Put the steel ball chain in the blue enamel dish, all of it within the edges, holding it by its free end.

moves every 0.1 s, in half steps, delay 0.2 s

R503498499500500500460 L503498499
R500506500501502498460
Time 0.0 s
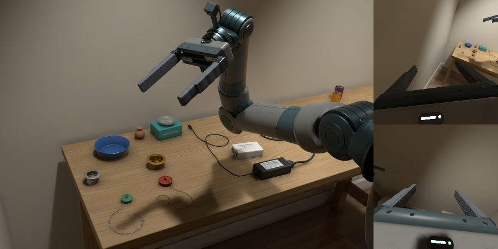C528 R489581438436542436434513574128e547629515 L515609303431543559553473581128e607645233

R492522503504508495460
R482544505507514490460
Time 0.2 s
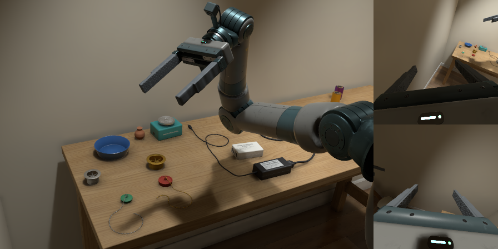C528 R489581438436542436434513574101e547629515 L515609303431543559553473581128e607645233

R472566510510520487464
R462586512512526481500
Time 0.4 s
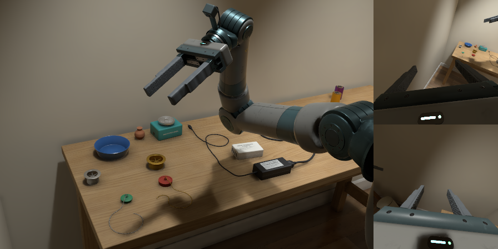C528 R488583438435544438436513576062e547629515 L515609303431543559553473581128e607645233

R456602516514530478500
R455614518515534476500
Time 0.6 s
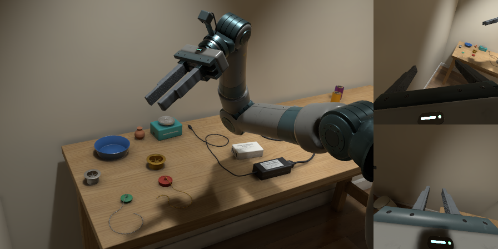C528 R485589439434548442441514580041e548630515 L515609303431543559553473581128e607645233

R456620520517536477500
R460622522517538477500e517488512
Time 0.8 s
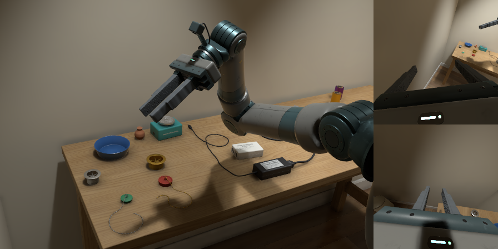C528 R481598440433555450449514585041e549631515 L515609303431543559553473581128e607645233

R465622522517540477500
R466622523515540476500
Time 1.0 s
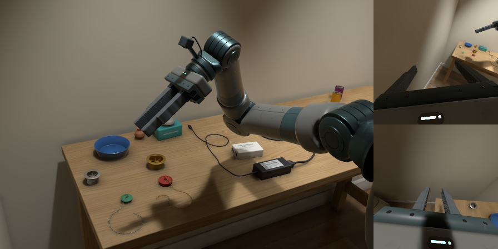C528 R478605441432560457456514589041e550631515 L514609303431543559553473581128e607645233

R471624522514540478500
R476626525512540477500
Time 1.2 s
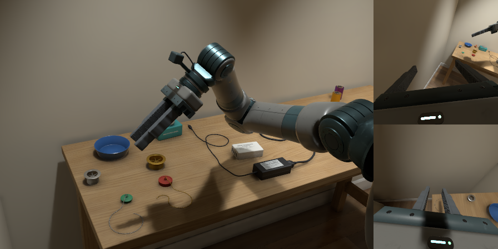C528 R474618443433567470470512595041e552630517 L515609303431543559553473581128e607645233

R483626525511542479500e490468509
R489628526511542481500
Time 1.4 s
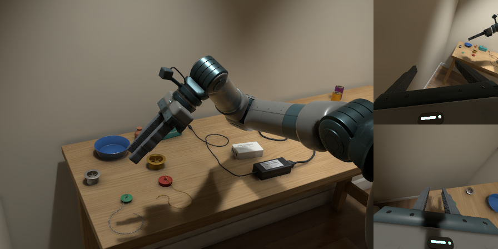C528 R471628445434573480481510598041e552628517 L515609303431543559553473581128e607645233

R496628524510542482500
R506628527507542483500
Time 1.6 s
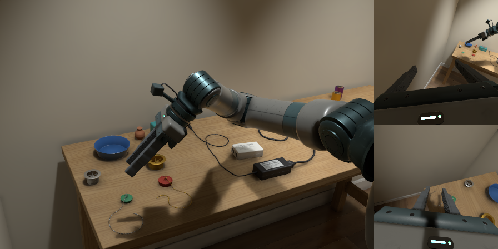C528 R470639447437577490494508599041e551627518 L514609303431543559553473581128e607645233

R515628530506544485500e482482497
R519610528504540486500
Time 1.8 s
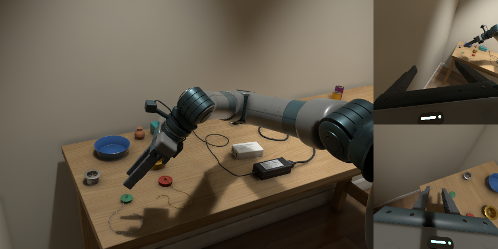C528 R469650449441581499506505600041e550624518 L515609303431543559553473581128e606645233

R518580523504530491500
R515562522501524492500
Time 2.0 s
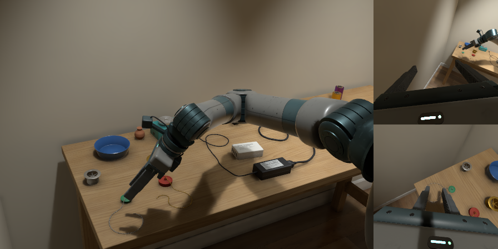C528 R470660452445583508518503598041e549623518 L514609303431543559553473581128e606645233

R511558524501522492500
R508550523499520491500
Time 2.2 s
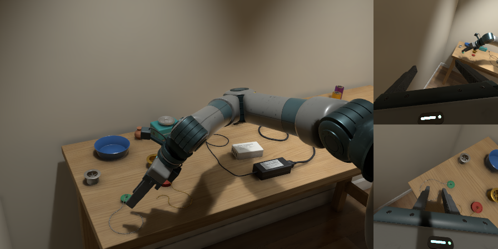C528 R471666453447584512525502597041e548623518 L514609303431543559553473581128e607645233

R504532515
hold
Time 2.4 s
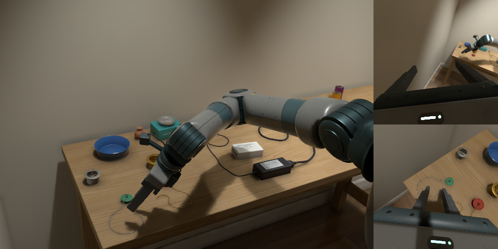C528 R472671455450585516531501595041e548624517 L515609303431543559553473581128e607645233

hold
hold
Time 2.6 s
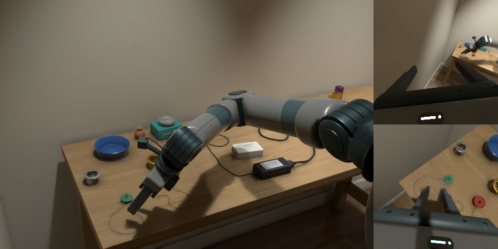C528 R472675457453587518536500593041e548625517 L514609303431543559553473581128e607645233

hold
hold
R503496499
R504494500
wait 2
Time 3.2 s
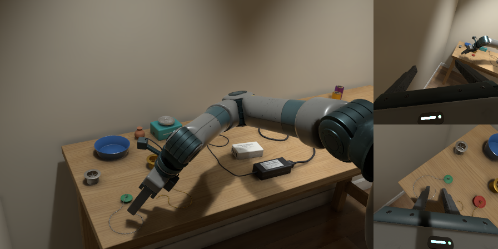C528 R472675457453587518536500593041e548625517 L515609303431543559553473581128e607645233

hold
R503498499500500500486
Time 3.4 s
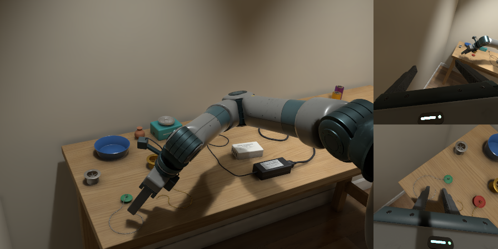C528 R472675457453587518536500593041e548625517 L515609303431543559553473581128e607645233

R503500499
R500504500
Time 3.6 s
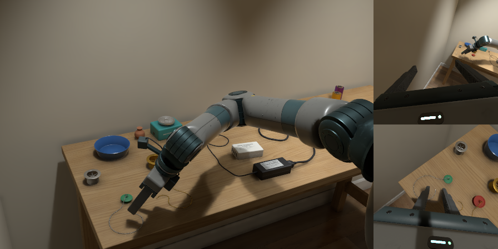C528 R472675457453587518536500593041e548625517 L515609303431543559553473581128e607645233

R497508501
R497510503
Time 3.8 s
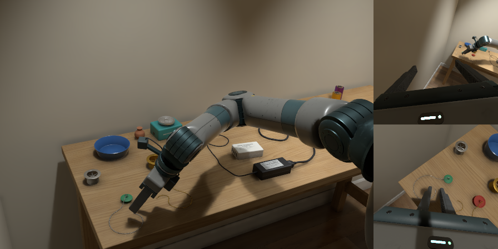C528 R472675457453587518536500593027e548625517 L515609303432543559553473581128e607645233

R497510503
R497512503
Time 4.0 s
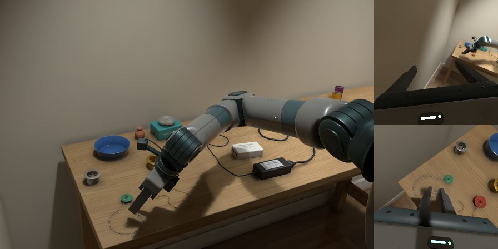C528 R472676457454587518536500593027e548625517 L515609303431543559553473581128e607645233

R497512503
R498512504
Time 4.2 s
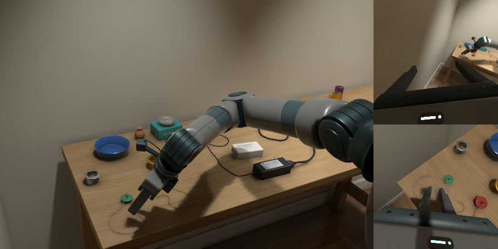C528 R471677457454587518536500593027e548626517 L515609303432543559553473581128e607645233

R499512502
R502512501
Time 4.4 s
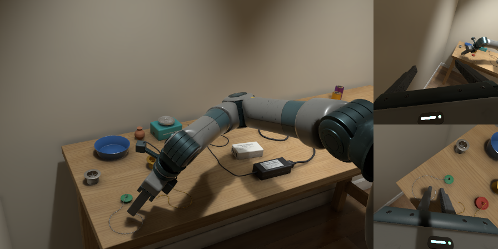C528 R471678458454587518536500593027e548626516 L515609303431543559553473581128e607645233

R503512499
R503512499
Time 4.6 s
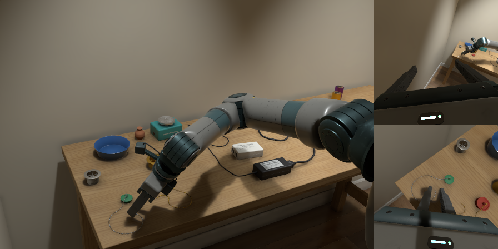C528 R470679458454587518536500593027e548627516 L515609303431543559553473581128e607645233

R502512501
R502512501e500500500
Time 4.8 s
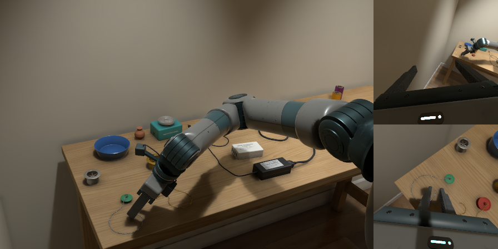C528 R470680458453587518536500593027e549627516 L515609303431543559553473581128e607645233

R502498501e498500499
hold
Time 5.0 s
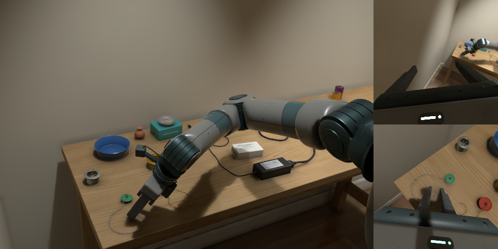C528 R470681458453586518536500593027e549628516 L515609303431543559553473581128e607645233

hold
hold
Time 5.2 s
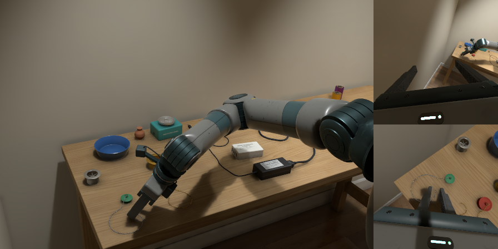C528 R470681458453586518536500593027e549628516 L515609303431543559553473581128e607645233

hold
hold
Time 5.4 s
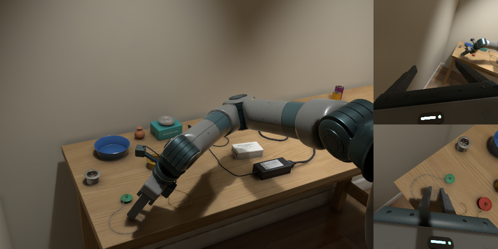C528 R470681458453587518536500593026e549628516 L515609303432543559553473581128e607645233

R502500501502500501474
R502502501
hold
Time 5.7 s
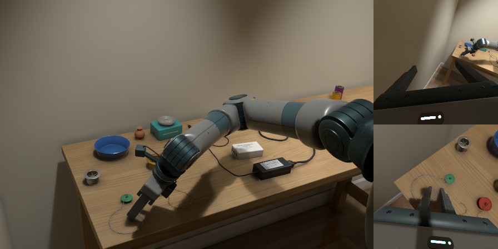C528 R470681458453587518536500593026e549628516 L515609303431543559553473581128e607645233

hold
hold
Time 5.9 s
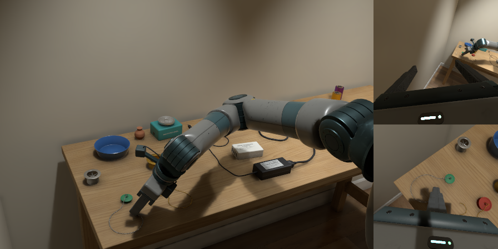C528 R470681458453586519536500593000e549628516 L515609303431543559553473581128e607645233

R502500501
R502482501499498502500
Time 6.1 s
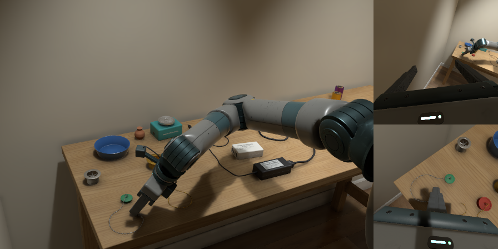C528 R470681458453586519536499593000e548628516 L515609303431543559553473581128e607645233

R501460503499496506500
R498432506501494509500
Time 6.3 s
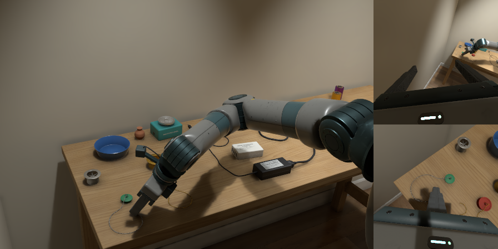C528 R470681458453586519536499593000e548628516 L515609303431543559553473581128e607645233

R494408513502492512500
R489386521502492512500
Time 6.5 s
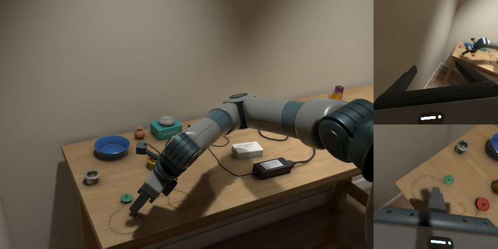C528 R470678458452586518535500594000e549627517 L514609303432543559553473581128e607645233

R484374528502492510500
R481368535502492510500
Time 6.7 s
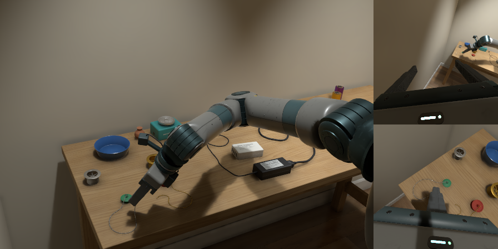C528 R469670459448584517533501594000e550625518 L514609303432543559553473581128e607645233

R477366538501492509500
R477364538501492507500
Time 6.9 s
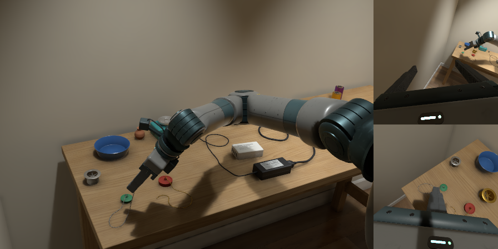C528 R468660461446583516531502595000e551624519 L515609303432543559553473581128e607645233

R480362537499492506500
R481362533500492504500
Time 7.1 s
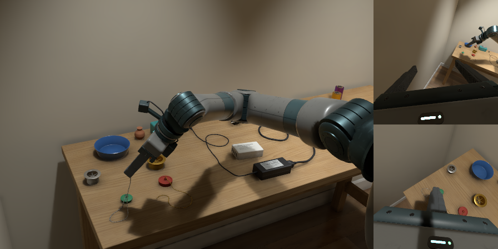C528 R466650464444581515528502596000e551624519 L515609303432543559553473581128e607645233

R484362528500494504500e472444505
R486364522500494504500e470432504
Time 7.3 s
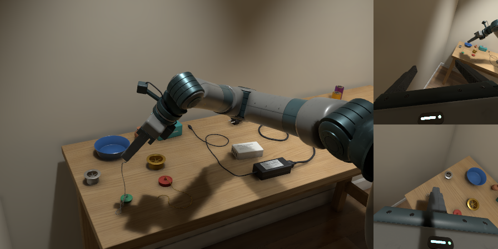C528 R464641467442581513527503596000e550622519 L515609303432543559553473581128e607645233

R490368518498496506500
R494380513
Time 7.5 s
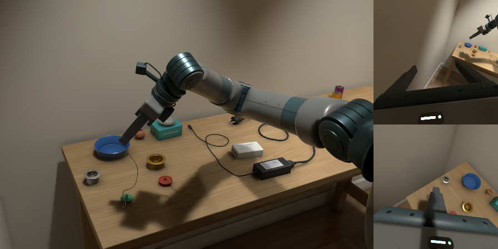C528 R462628470441580512524504597000e548619519 L514609303432543559553473581128e607645233

R499392508498498504500
R500404504498498504500
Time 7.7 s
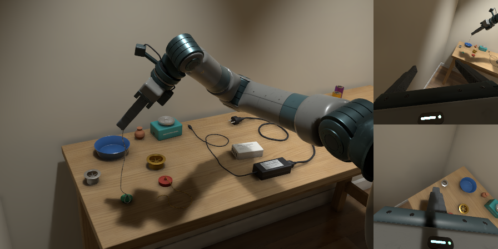C528 R462620471440579511523504597000e546613519 L514609303432543559553473581128e607645233

R501410503498498504500
R501412503498498506500
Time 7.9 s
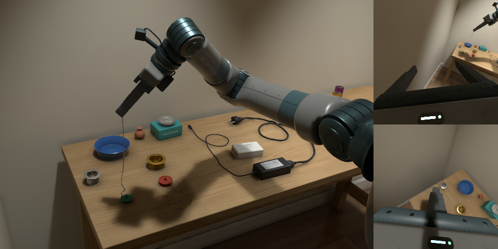C528 R461609472439579509522505597000e544608519 L515609303431543559553473581128e607645233

R502414501
R502422501499500506500
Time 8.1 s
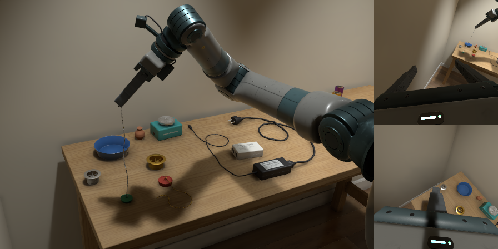C528 R461603472439579509522506597000e542604519 L515609303431543559553473581128e607645233

R503434499
R504458500
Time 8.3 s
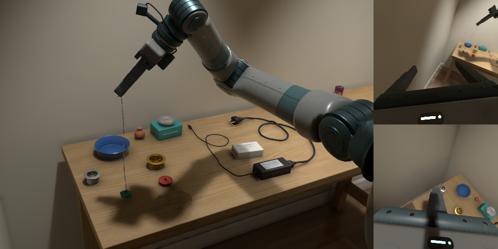C528 R461595472437578508521507598000e541599519 L515609303431543559553473581128e607645233

R504478500499500502500
hold
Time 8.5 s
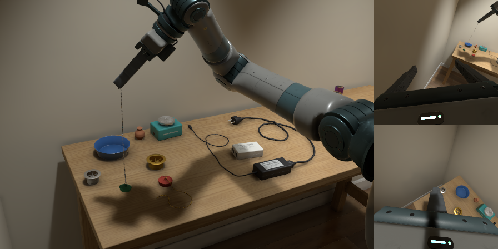C528 R461591473437577508521507598000e540595519 L515609303431543559553473581128e607645233

hold
R503496499
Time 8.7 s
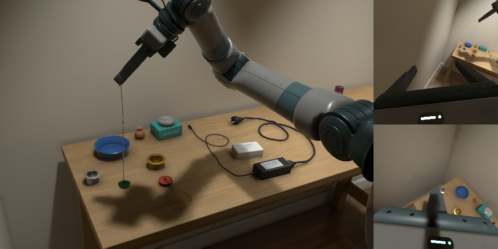C528 R461589472436577508521507598000e540594519 L515609303431543559553473581128e607645233

hold
hold
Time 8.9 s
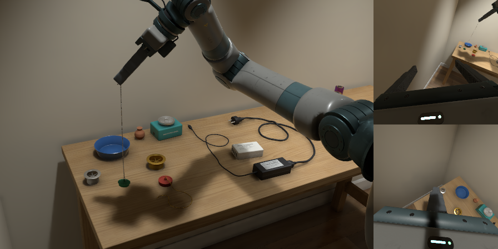C528 R461588473436577508521508598000e540594519 L514609303431543559553473581128e607645233

hold
hold
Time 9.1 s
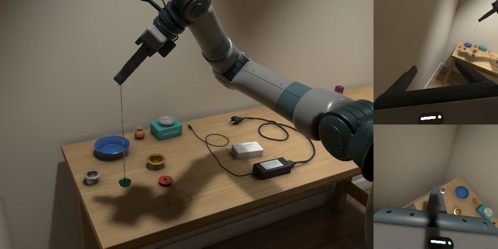C528 R461588473436576508521508598000e540594519 L515609303431543559553473581128e607645233

hold
hold
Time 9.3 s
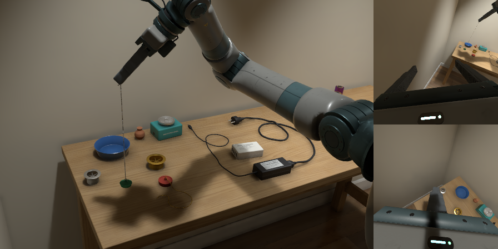C528 R461588473436576508521508597000e540594519 L515609303431543559553473581128e607645233

hold
hold
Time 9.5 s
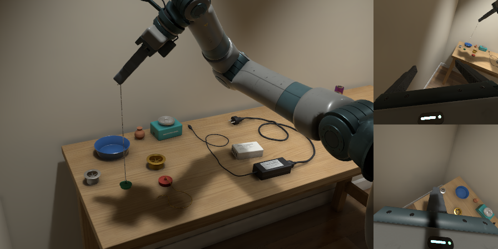C528 R461588473436576508521508597000e540594519 L515609303431543559553473581128e607645233

hold
hold
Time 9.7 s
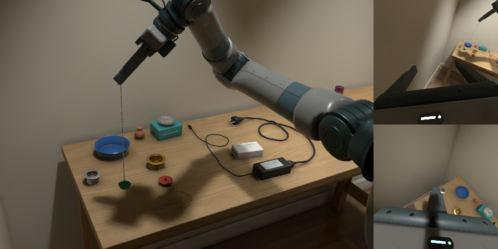C528 R461588473436576508521508597000e540594519 L515609303432543559553473581128e607645233

hold
hold
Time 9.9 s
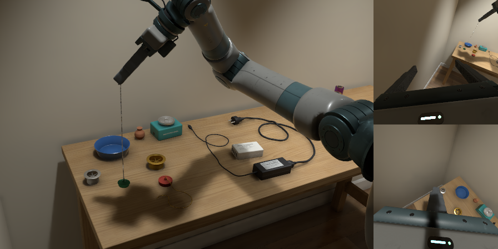C528 R461588473436576508521508597000e540594519 L515609303431543559553473581128e607645233

hold
hold
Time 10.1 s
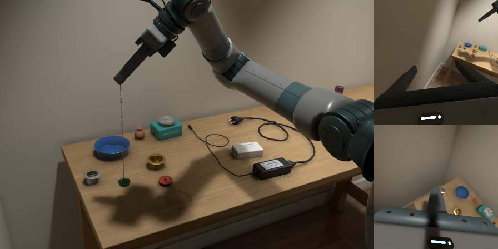C528 R461588473436576508521508597000e540594519 L515609303431543559553473581128e607645233

hold
hold
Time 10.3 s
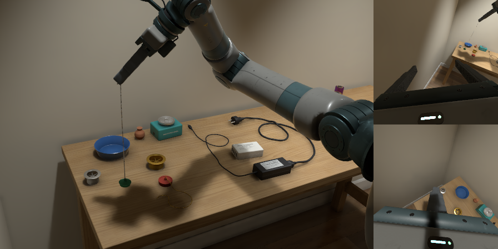C528 R461588473436576508521508597000e540594519 L515609303431543559553473581128e607645233

hold
hold
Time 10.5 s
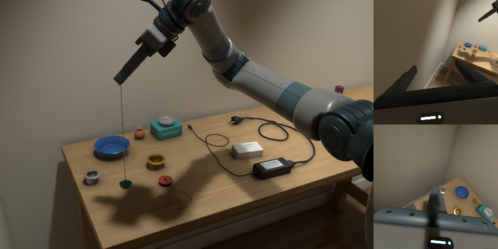C528 R461588473436576508521508598000e540594519 L515609303431543559553473581128e607645233

hold
hold
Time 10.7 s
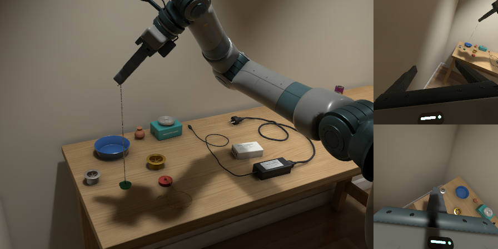C528 R461588473436576508521508598000e540594519 L515609303431543559553473581128e607645233

hold
hold
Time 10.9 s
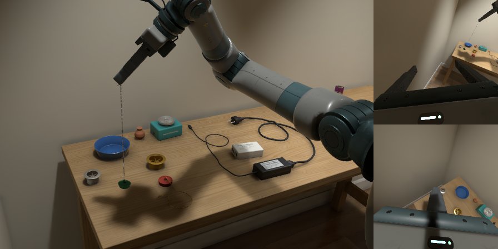C528 R461588473436576508521508597000e540594519 L515609303432543559553473581128e607645233

hold
hold
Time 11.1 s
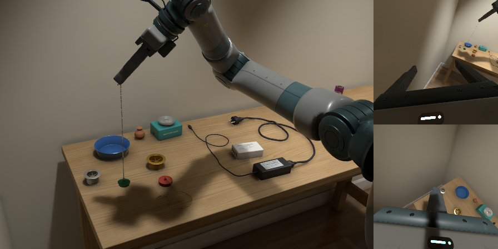C528 R461588473436576508521508597000e540594519 L515609303431543559553473581128e607645233

hold
hold
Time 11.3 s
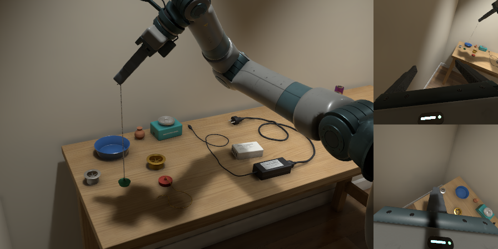C528 R461588473436576508521508597000e540594519 L515609303431543559553473581128e607645233

hold
hold
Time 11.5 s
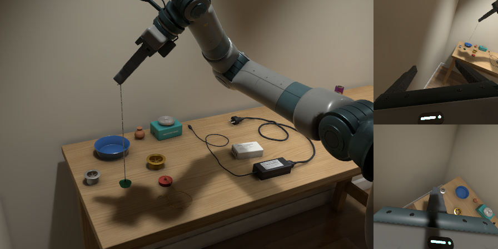C528 R461588473436576508521508597000e540594519 L515609303431543559553473581128e607645233

hold
hold
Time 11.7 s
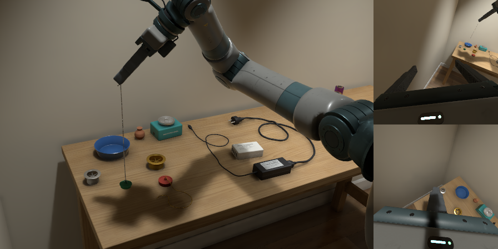C528 R461588473436576508521508597000e540594519 L515609303431543559553473581128e607645233

hold
hold
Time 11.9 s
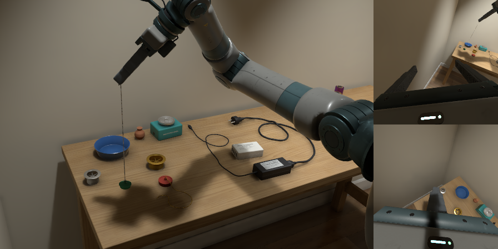C528 R461588473436576508521508597000e540594519 L515609303432543559553473581128e607645233

hold
hold
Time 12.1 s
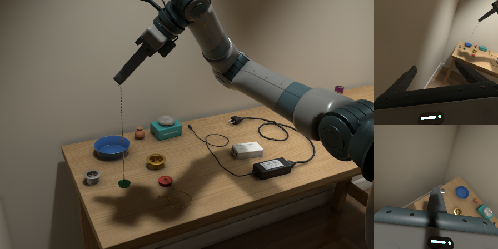C528 R461588473436576508521508597000e540594519 L515609303432543559553473581128e607645233

hold
hold
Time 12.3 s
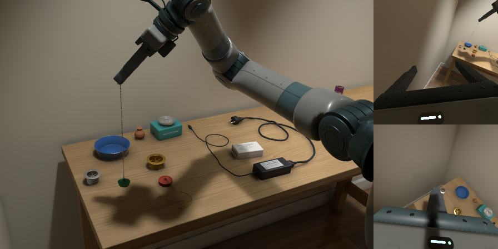C528 R461588473436576508521508597000e540594519 L515609303431543559553473581128e607645233

hold
hold
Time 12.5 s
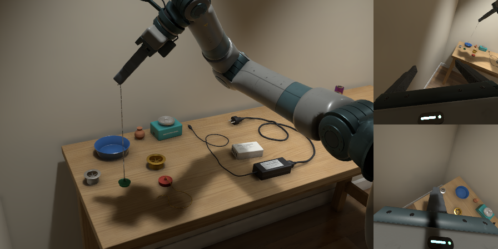C528 R461588473436576508521508597000e540594519 L515609303431543559553473581128e607645233

hold
hold
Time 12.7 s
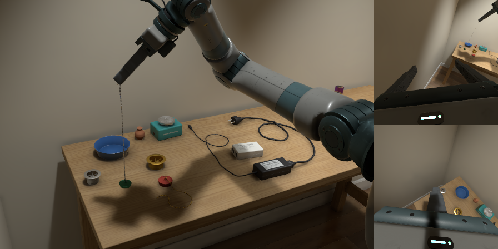C528 R461588473436576508521508598000e540594519 L515609303431543559553473581128e607645233

hold
hold
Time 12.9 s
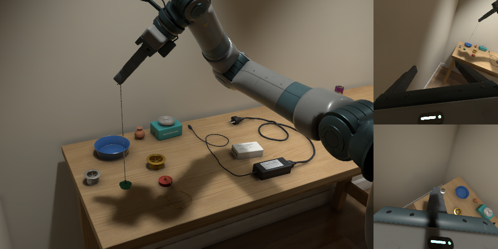C528 R461588473436576508521508597000e540594519 L515609303431543559553473581128e607645233

hold
hold
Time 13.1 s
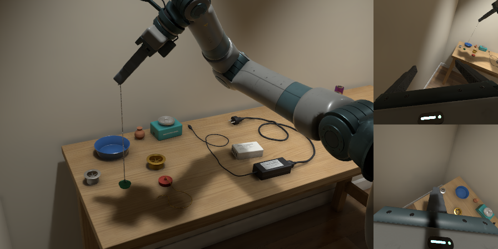C528 R461588473436576508521508597000e540594519 L515609303431543559553473581128e607645233

hold
hold
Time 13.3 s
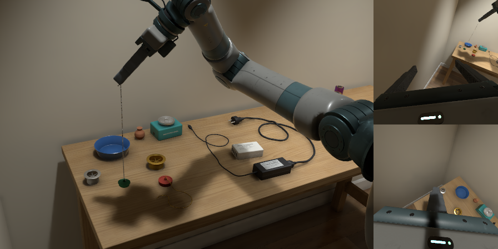C528 R461588473436576508521508597000e540594519 L515609303432543559553473581128e607645233

hold
hold
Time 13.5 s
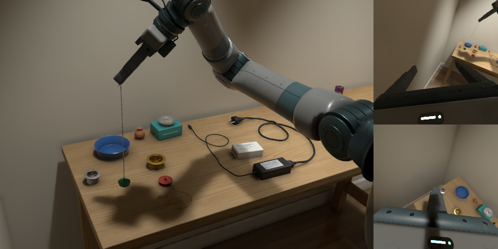C528 R461588473436576508521508598000e540594519 L515609303431543559553473581128e607645233

hold
hold
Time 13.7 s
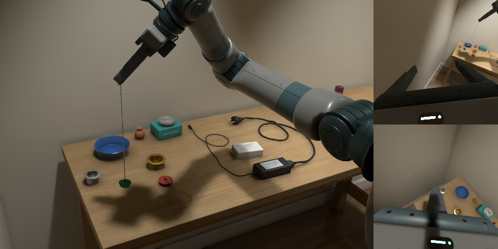C528 R461588473436576508521508597000e540594519 L515609303431543559553473581128e607645233

hold
hold
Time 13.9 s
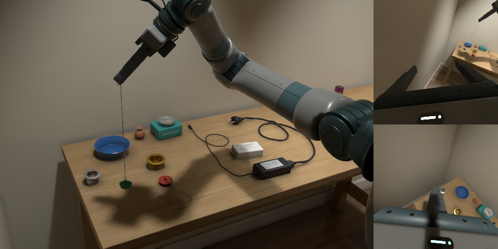C528 R461588473436576508521508597000e540594519 L515609303432543559553473581128e607645233

hold
hold
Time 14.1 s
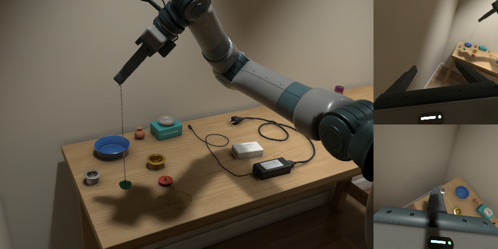C528 R461588473436576508521508598000e540594519 L515609303431543559553473581128e607645233

hold
hold
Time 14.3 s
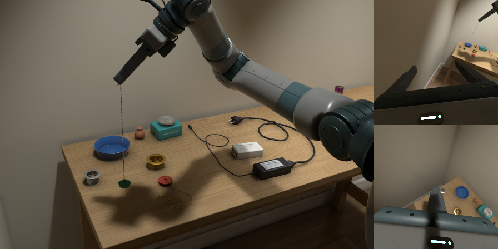C528 R461588473436576508521508597000e540594519 L515609303431543559553473581128e607645233

hold
hold
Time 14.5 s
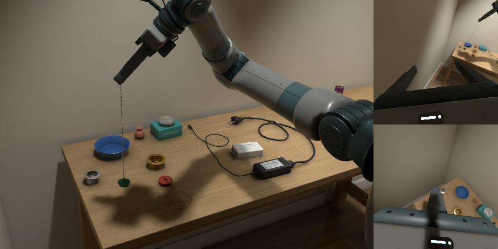C528 R461588473436576508521508597000e540594519 L515609303432543559553473581128e607645233

hold
hold
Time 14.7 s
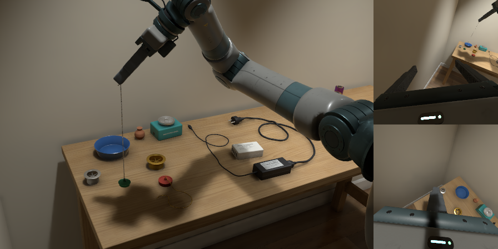C528 R461588473436576508521508598000e540594519 L515609303431543559553473581128e607645233

hold
hold
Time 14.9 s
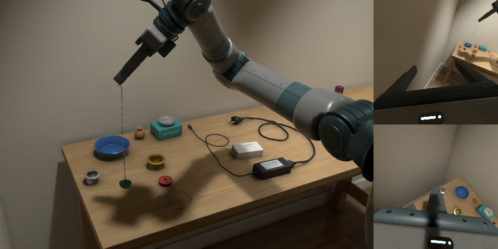C528 R461588473436576508521508597000e540594519 L515609303431543559553473581128e607645233

hold
hold
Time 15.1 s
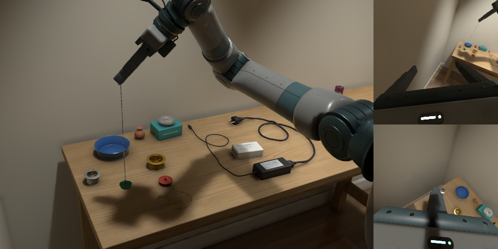C528 R461588473436576508521508597000e540594519 L515609303432543559553473581128e607645233

hold
hold
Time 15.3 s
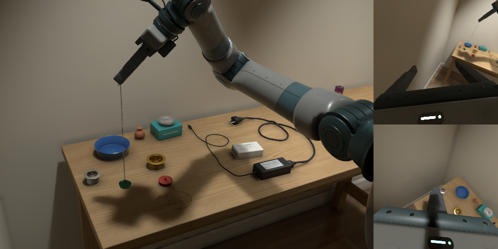C528 R461588473436576508521508597000e540594519 L515609303432543559553473581128e607645233

hold
hold
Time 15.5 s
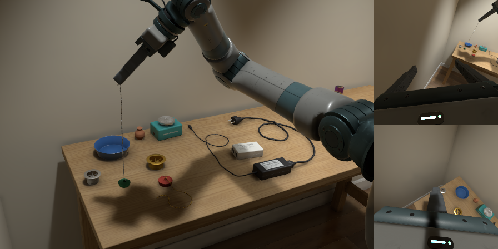C528 R461588473436576508521508597000e540594519 L515609303432543559553473581128e607645233

hold
hold
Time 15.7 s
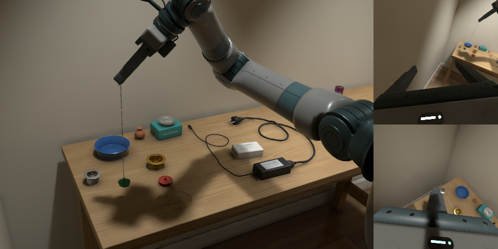C528 R461588473436576508521508597000e540594519 L515609303431543559553473581128e607645233

hold
R501498503
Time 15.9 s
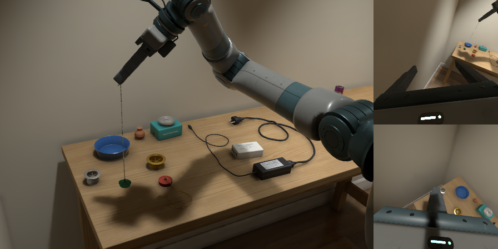C528 R461588473436576508521508597000e540594519 L515609303431543559553473581128e607645233

R501498509
R497498518500502500500
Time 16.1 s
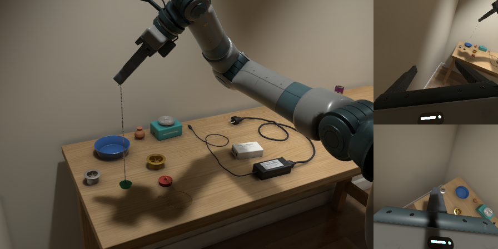C528 R461588473436576508521508598000e540594519 L515609303431543559553473581128e607645233

R492496529501504498500
R488496543503506499500
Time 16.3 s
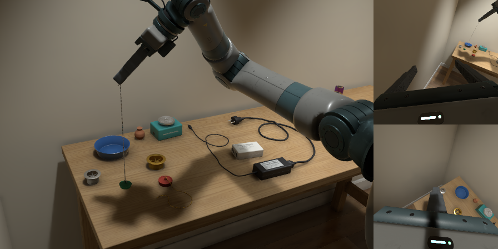C528 R461588473436576508521508598000e540594519 L515609303431543559553473581128e607645233

R483498554503508499500
R480498567503510499500
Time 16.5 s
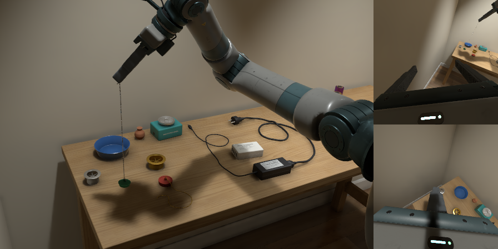C528 R460588476437577508522507597000e540595519 L515609303431543559553473581128e607645233

R475498578503510499500
R469496593504512500500
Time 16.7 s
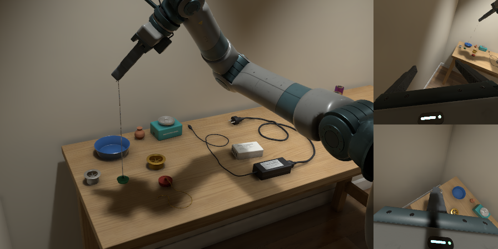C528 R458588480437577510524507597000e540596519 L515609303431543559553473581128e607645233

R464498604504514500500
R461498616504516500500
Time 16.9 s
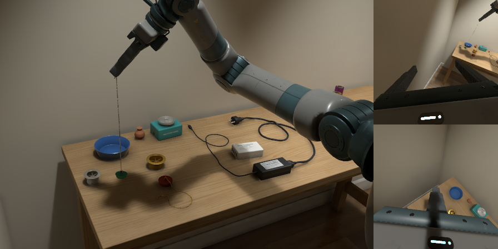C528 R456588485438577512526506596000e540597519 L515609303431543559553473581128e607645233

R457500625504516500500
R457500630506518501500
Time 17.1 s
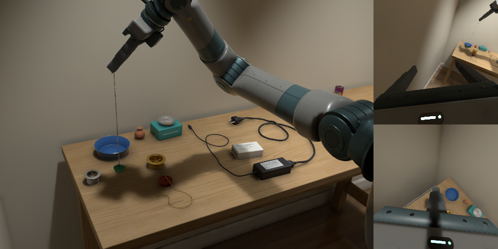C528 R453588493438577515529505595000e540598519 L515609303432543559553473581128e607645233

R458500628506518501500
R462500619506516501500
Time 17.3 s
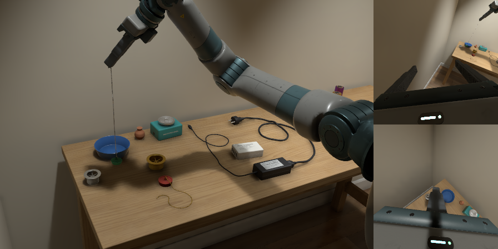C528 R449589503439578518534504594000e540599519 L515609303431543559553473581128e607645233

R464500609506514501500
R470500596504514500500
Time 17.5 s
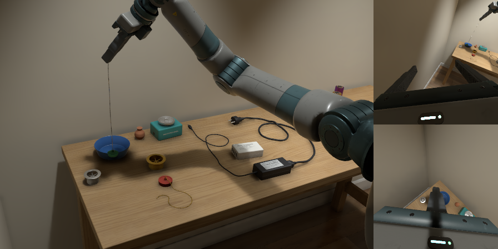C528 R445589516441578523539503592000e540598519 L515609303431543559553473581128e607645233

R473500584504512500500
R479500569504510500500
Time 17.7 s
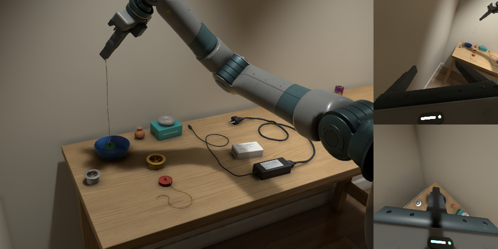C528 R442590525442577526542502591000e540597519 L514609303431543559553473581128e607645233

R482500557504508500500
R487498545504506502500
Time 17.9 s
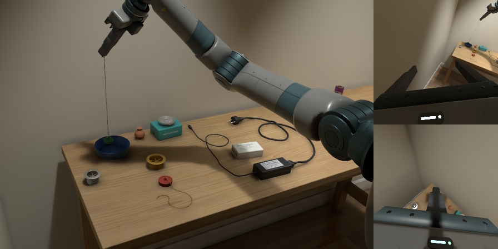C528 R439590532444578528545501589000e540595519 L515609303431543559553473581128e607645233

R491496531
R496496520502504501500
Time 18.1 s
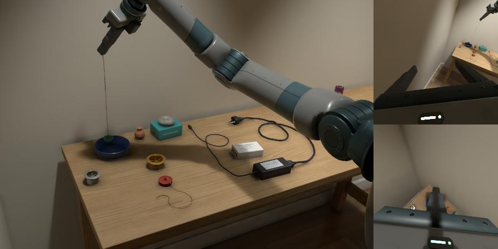C528 R438590536444578530547500588000e540594519 L514609303431543559553473581128e607645233

hold
hold
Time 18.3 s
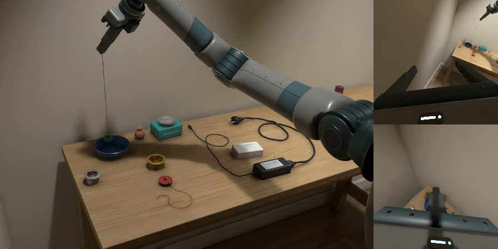C528 R437590539444577531548500588000e539593518 L514609303431543559553473581128e607645233

hold
hold
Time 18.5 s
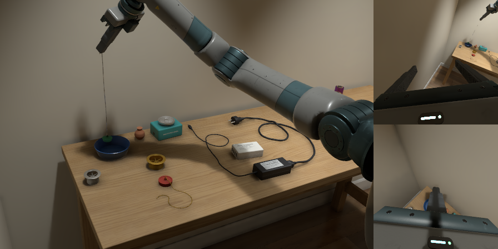C528 R436590540445577532549499587000e539592518 L515609303431543559553473581128e607645233

hold
hold
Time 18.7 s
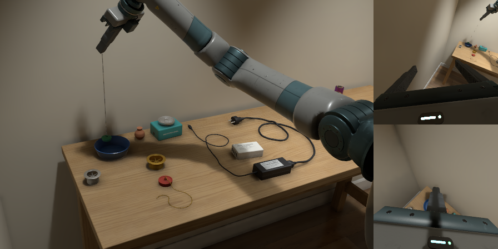C528 R436590540445577532549499587000e539592518 L515609303432543559553473581128e607645233

hold
hold
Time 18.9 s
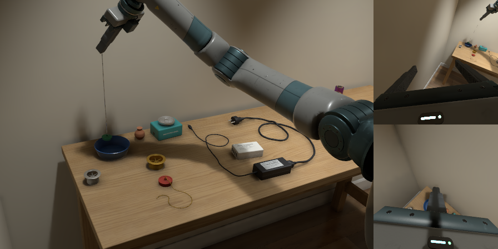C528 R436590540445577532549499587000e539592518 L515609303432543559553473581128e607645233

hold
hold
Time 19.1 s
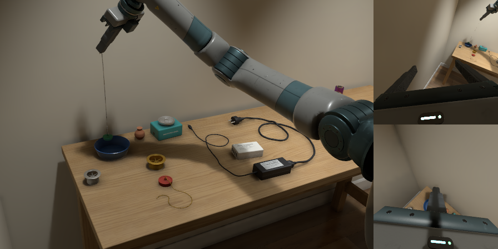C528 R436590540445577532549499587000e539592518 L515609303431543559553473581128e607645233

hold
hold
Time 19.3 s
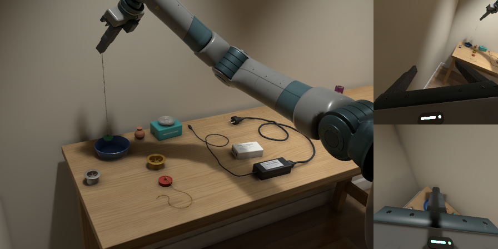C528 R436590540445577532549499587000e539592518 L515609303431543559553473581128e607645233

hold
hold
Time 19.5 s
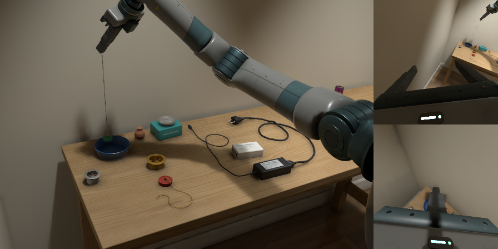C528 R436590540445577532549499587000e539592518 L515609303431543559553473581128e607645233

hold
hold
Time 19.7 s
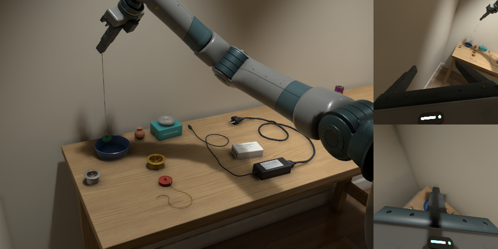C528 R436590540445577532549499587000e539592518 L515609303431543559553473581128e607645233

hold
hold
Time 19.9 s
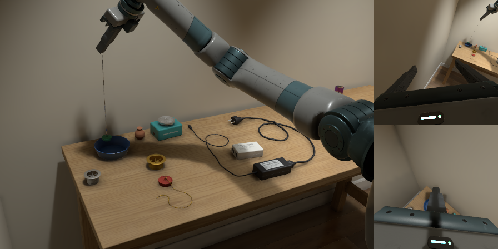C528 R436590540445577532549499587000e539592518 L515609303431543559553473581128e607645233

hold
hold
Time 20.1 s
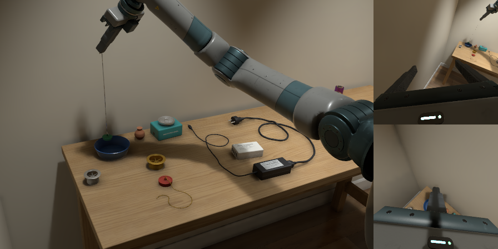C528 R436590540445577532549499587000e539592518 L515609303432543559553473581128e607645233

hold
hold
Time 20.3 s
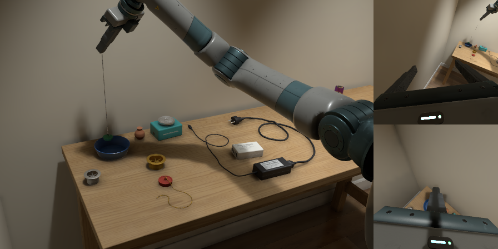C528 R436590540445577532549499587000e539592518 L515609303432543559553473581128e607645233

hold
hold
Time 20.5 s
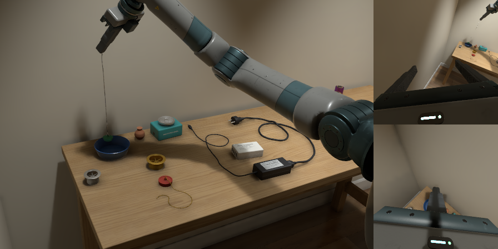C528 R436590540445577532549499587000e539592518 L515609303432543559553473581128e607645233

hold
hold
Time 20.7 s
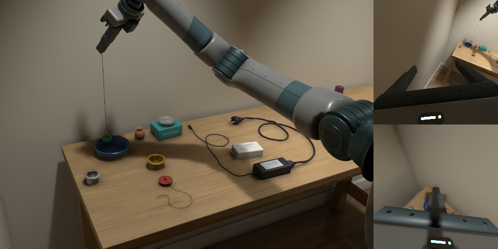C528 R436590540445577532549499587000e539592518 L515609303432543559553473581128e607645233

hold
hold
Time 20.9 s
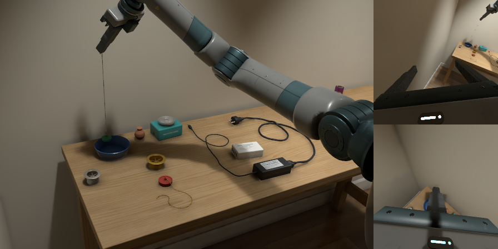C528 R436590540445577532549499587000e539592518 L514609303432543559553473581128e607645233

R503516499
R503536499e509528504
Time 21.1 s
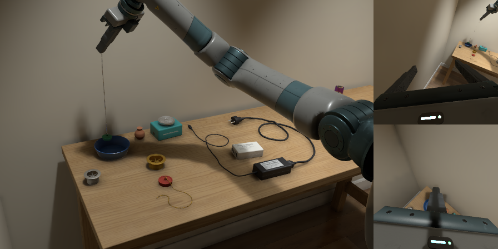C528 R436590540445577532549499587000e539592518 L515609303431543559553473581128e607645233

R504556500e515540506
R504564500e515550504
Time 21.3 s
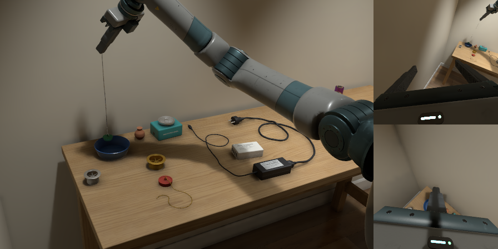C528 R436591540445577532549499587000e539592518 L515609303431543559553473581128e607645233

R511566496e514554504
R516566489e516560503
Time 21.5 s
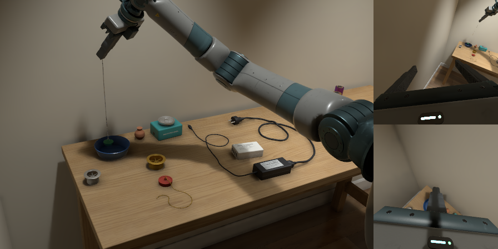C528 R436596540445577532549499587000e540596519 L514609303432543559553473581128e607645233

R525572482e521568502
R531576479
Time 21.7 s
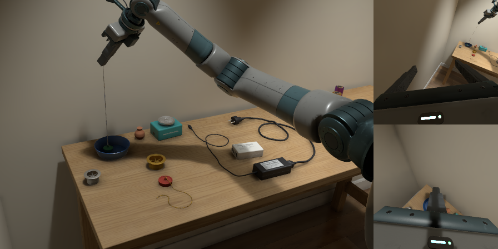C528 R437602540445577532549499587000e541600519 L514609303432543559553473581128e607645233

R534586476
R532594477
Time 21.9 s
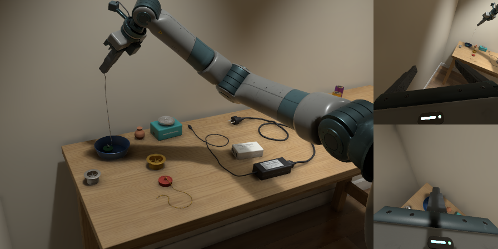C528 R438608538445577532549499587000e543606519 L514609303432543559553473581128e607645233

R525602482
R516606489
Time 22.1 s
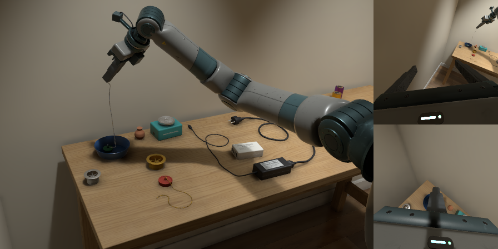C528 R441615537445577532549499587000e546612519 L515609303432543559553473581128e607645233

R509608493
R506608496
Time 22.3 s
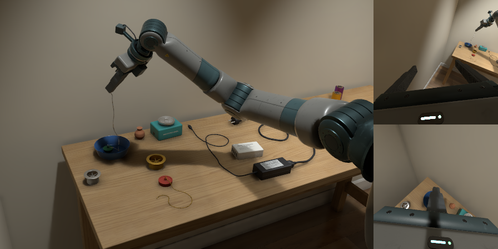C528 R443624535445577532549499587000e548620519 L515609303432543559553473581128e607645233

R505610498
R504608500499500502500
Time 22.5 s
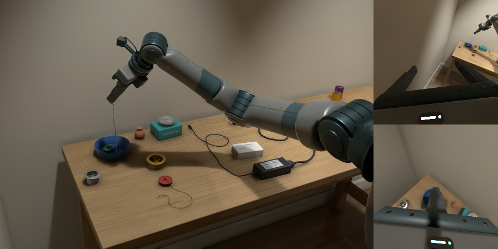C528 R443631535445577532549499587000e551626518 L515609303432543559553473581128e607645233

R503610499
R503608499
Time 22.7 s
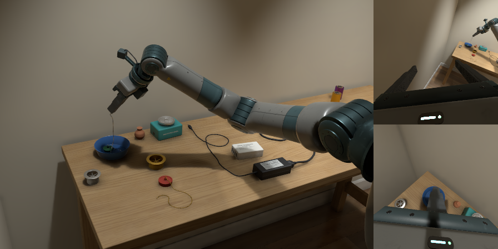C528 R443642535445577532549499587000e554631517 L514609303432543559553473581128e607645233

R503604499
R503598499
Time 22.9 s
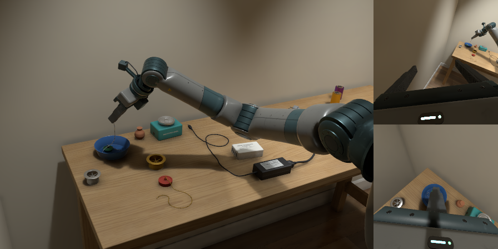C528 R443651535445577532549499587000e556636516 L515609303432543559553473581128e607645233

R503590499
R503580499
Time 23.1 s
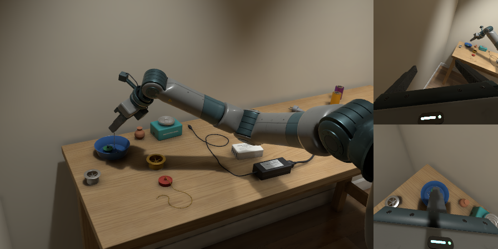C528 R443658535445577532549499587000e559640515 L515609303432543559553473581128e607645233

R503564497
R503546497
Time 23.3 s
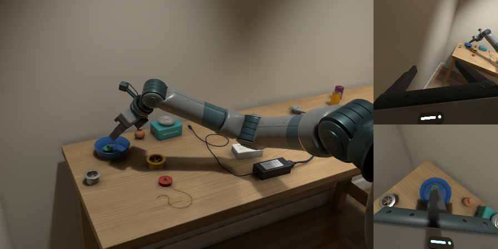C528 R443666535445577532549499587000e560643513 L515609303432543559553473581128e607645233

R504528500
hold
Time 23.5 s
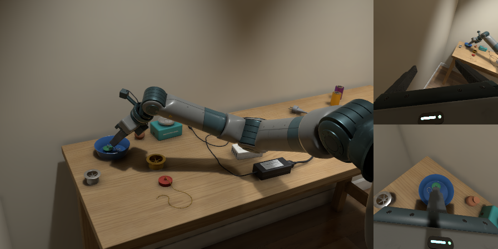C528 R443673535444577532549500587000e562646512 L515609303432543559553473581128e607645233

R503502499
hold
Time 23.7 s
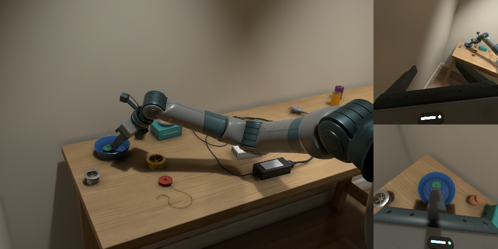C528 R443675535444577532549500587000e562648512 L514609303432543559553473581128e607645233

hold
hold
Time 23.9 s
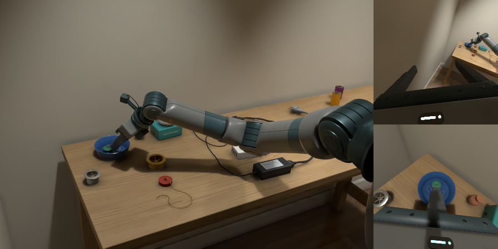C528 R443676535444577532549500587000e563648512 L515609303431543559553473581128e607645233

hold
hold
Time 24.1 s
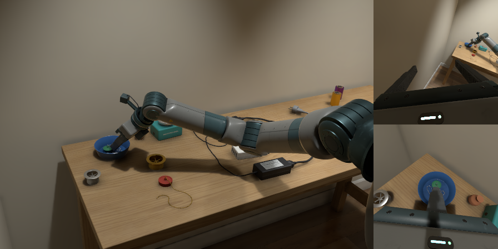C528 R443676535444577532549500587000e563648512 L515609303432543559553473581128e607645233

R503496499500500500524
hold
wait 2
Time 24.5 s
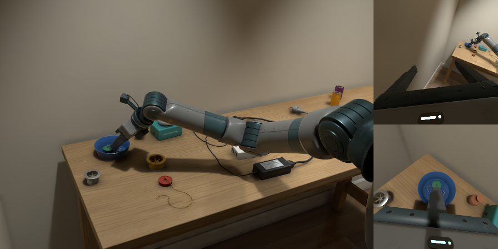C528 R443676535444577532549500587010e563648512 L515609303432543559553473581128e607645233

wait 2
R503492499
R505482498
R509466495
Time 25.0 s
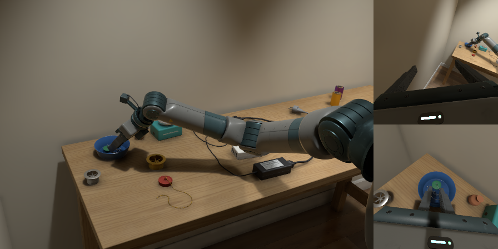C528 R443676535445577532549500587024e563648512 L515609303432543559553473581128e607645233

R514446493
R519424491
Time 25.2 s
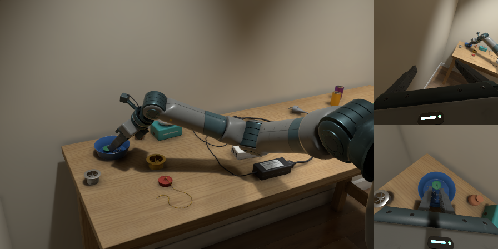C528 R443676535445577532549500587024e563648512 L515609303432543559553473581128e607645233

R523406488
R525398487
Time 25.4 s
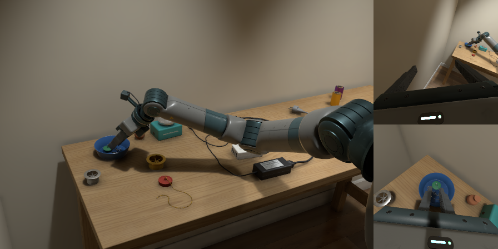C528 R444673534444577532549500587024e563647512 L514609303432543559553473581128e607645233

R526396485
R523404486
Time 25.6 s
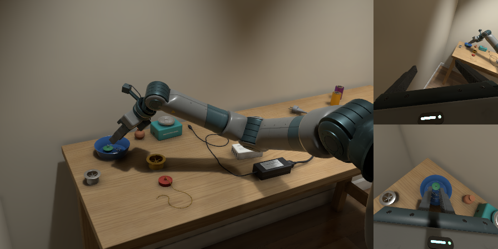C528 R446665533444577532549500587024e562645514 L515609303432543559553473581128e607645233

R520422489
R516446494
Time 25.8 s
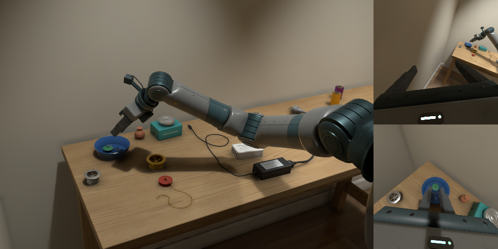C528 R447659533444577532549500587024e562642515 L515609303432543559553473581128e607645233

R510468498
R505486498
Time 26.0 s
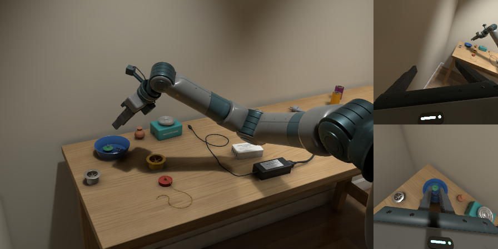C528 R449650531444577532549500587024e561640516 L515609303431543559553473581128e607645233

hold
hold
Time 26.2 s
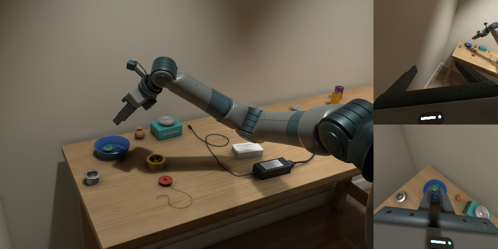C528 R450647531444577532549500587024e560638516 L515609303432543559553473581128e607645233

hold
hold
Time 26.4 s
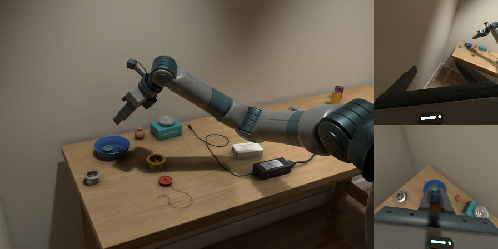C528 R450646531445577532549500587024e560638516 L514609303432543559553473581128e607645233

hold
hold
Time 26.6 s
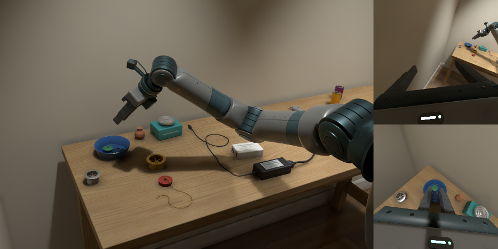C528 R450646531445577532549500587024e560638516 L514609303432543559553473581128e607645233

hold
hold
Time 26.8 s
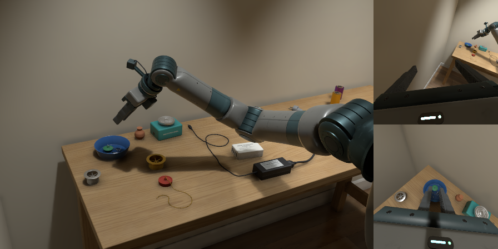C528 R450646531445577532549500587024e560638516 L515609303432543559553473581128e607645233

hold
hold
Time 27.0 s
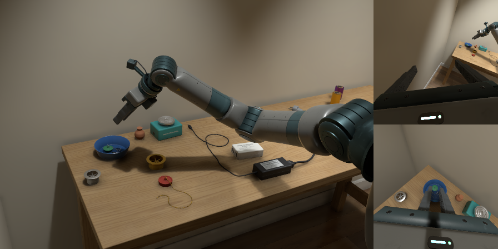C528 R450646531445577532549500587024e560638516 L515609303432543559553473581128e607645233

done
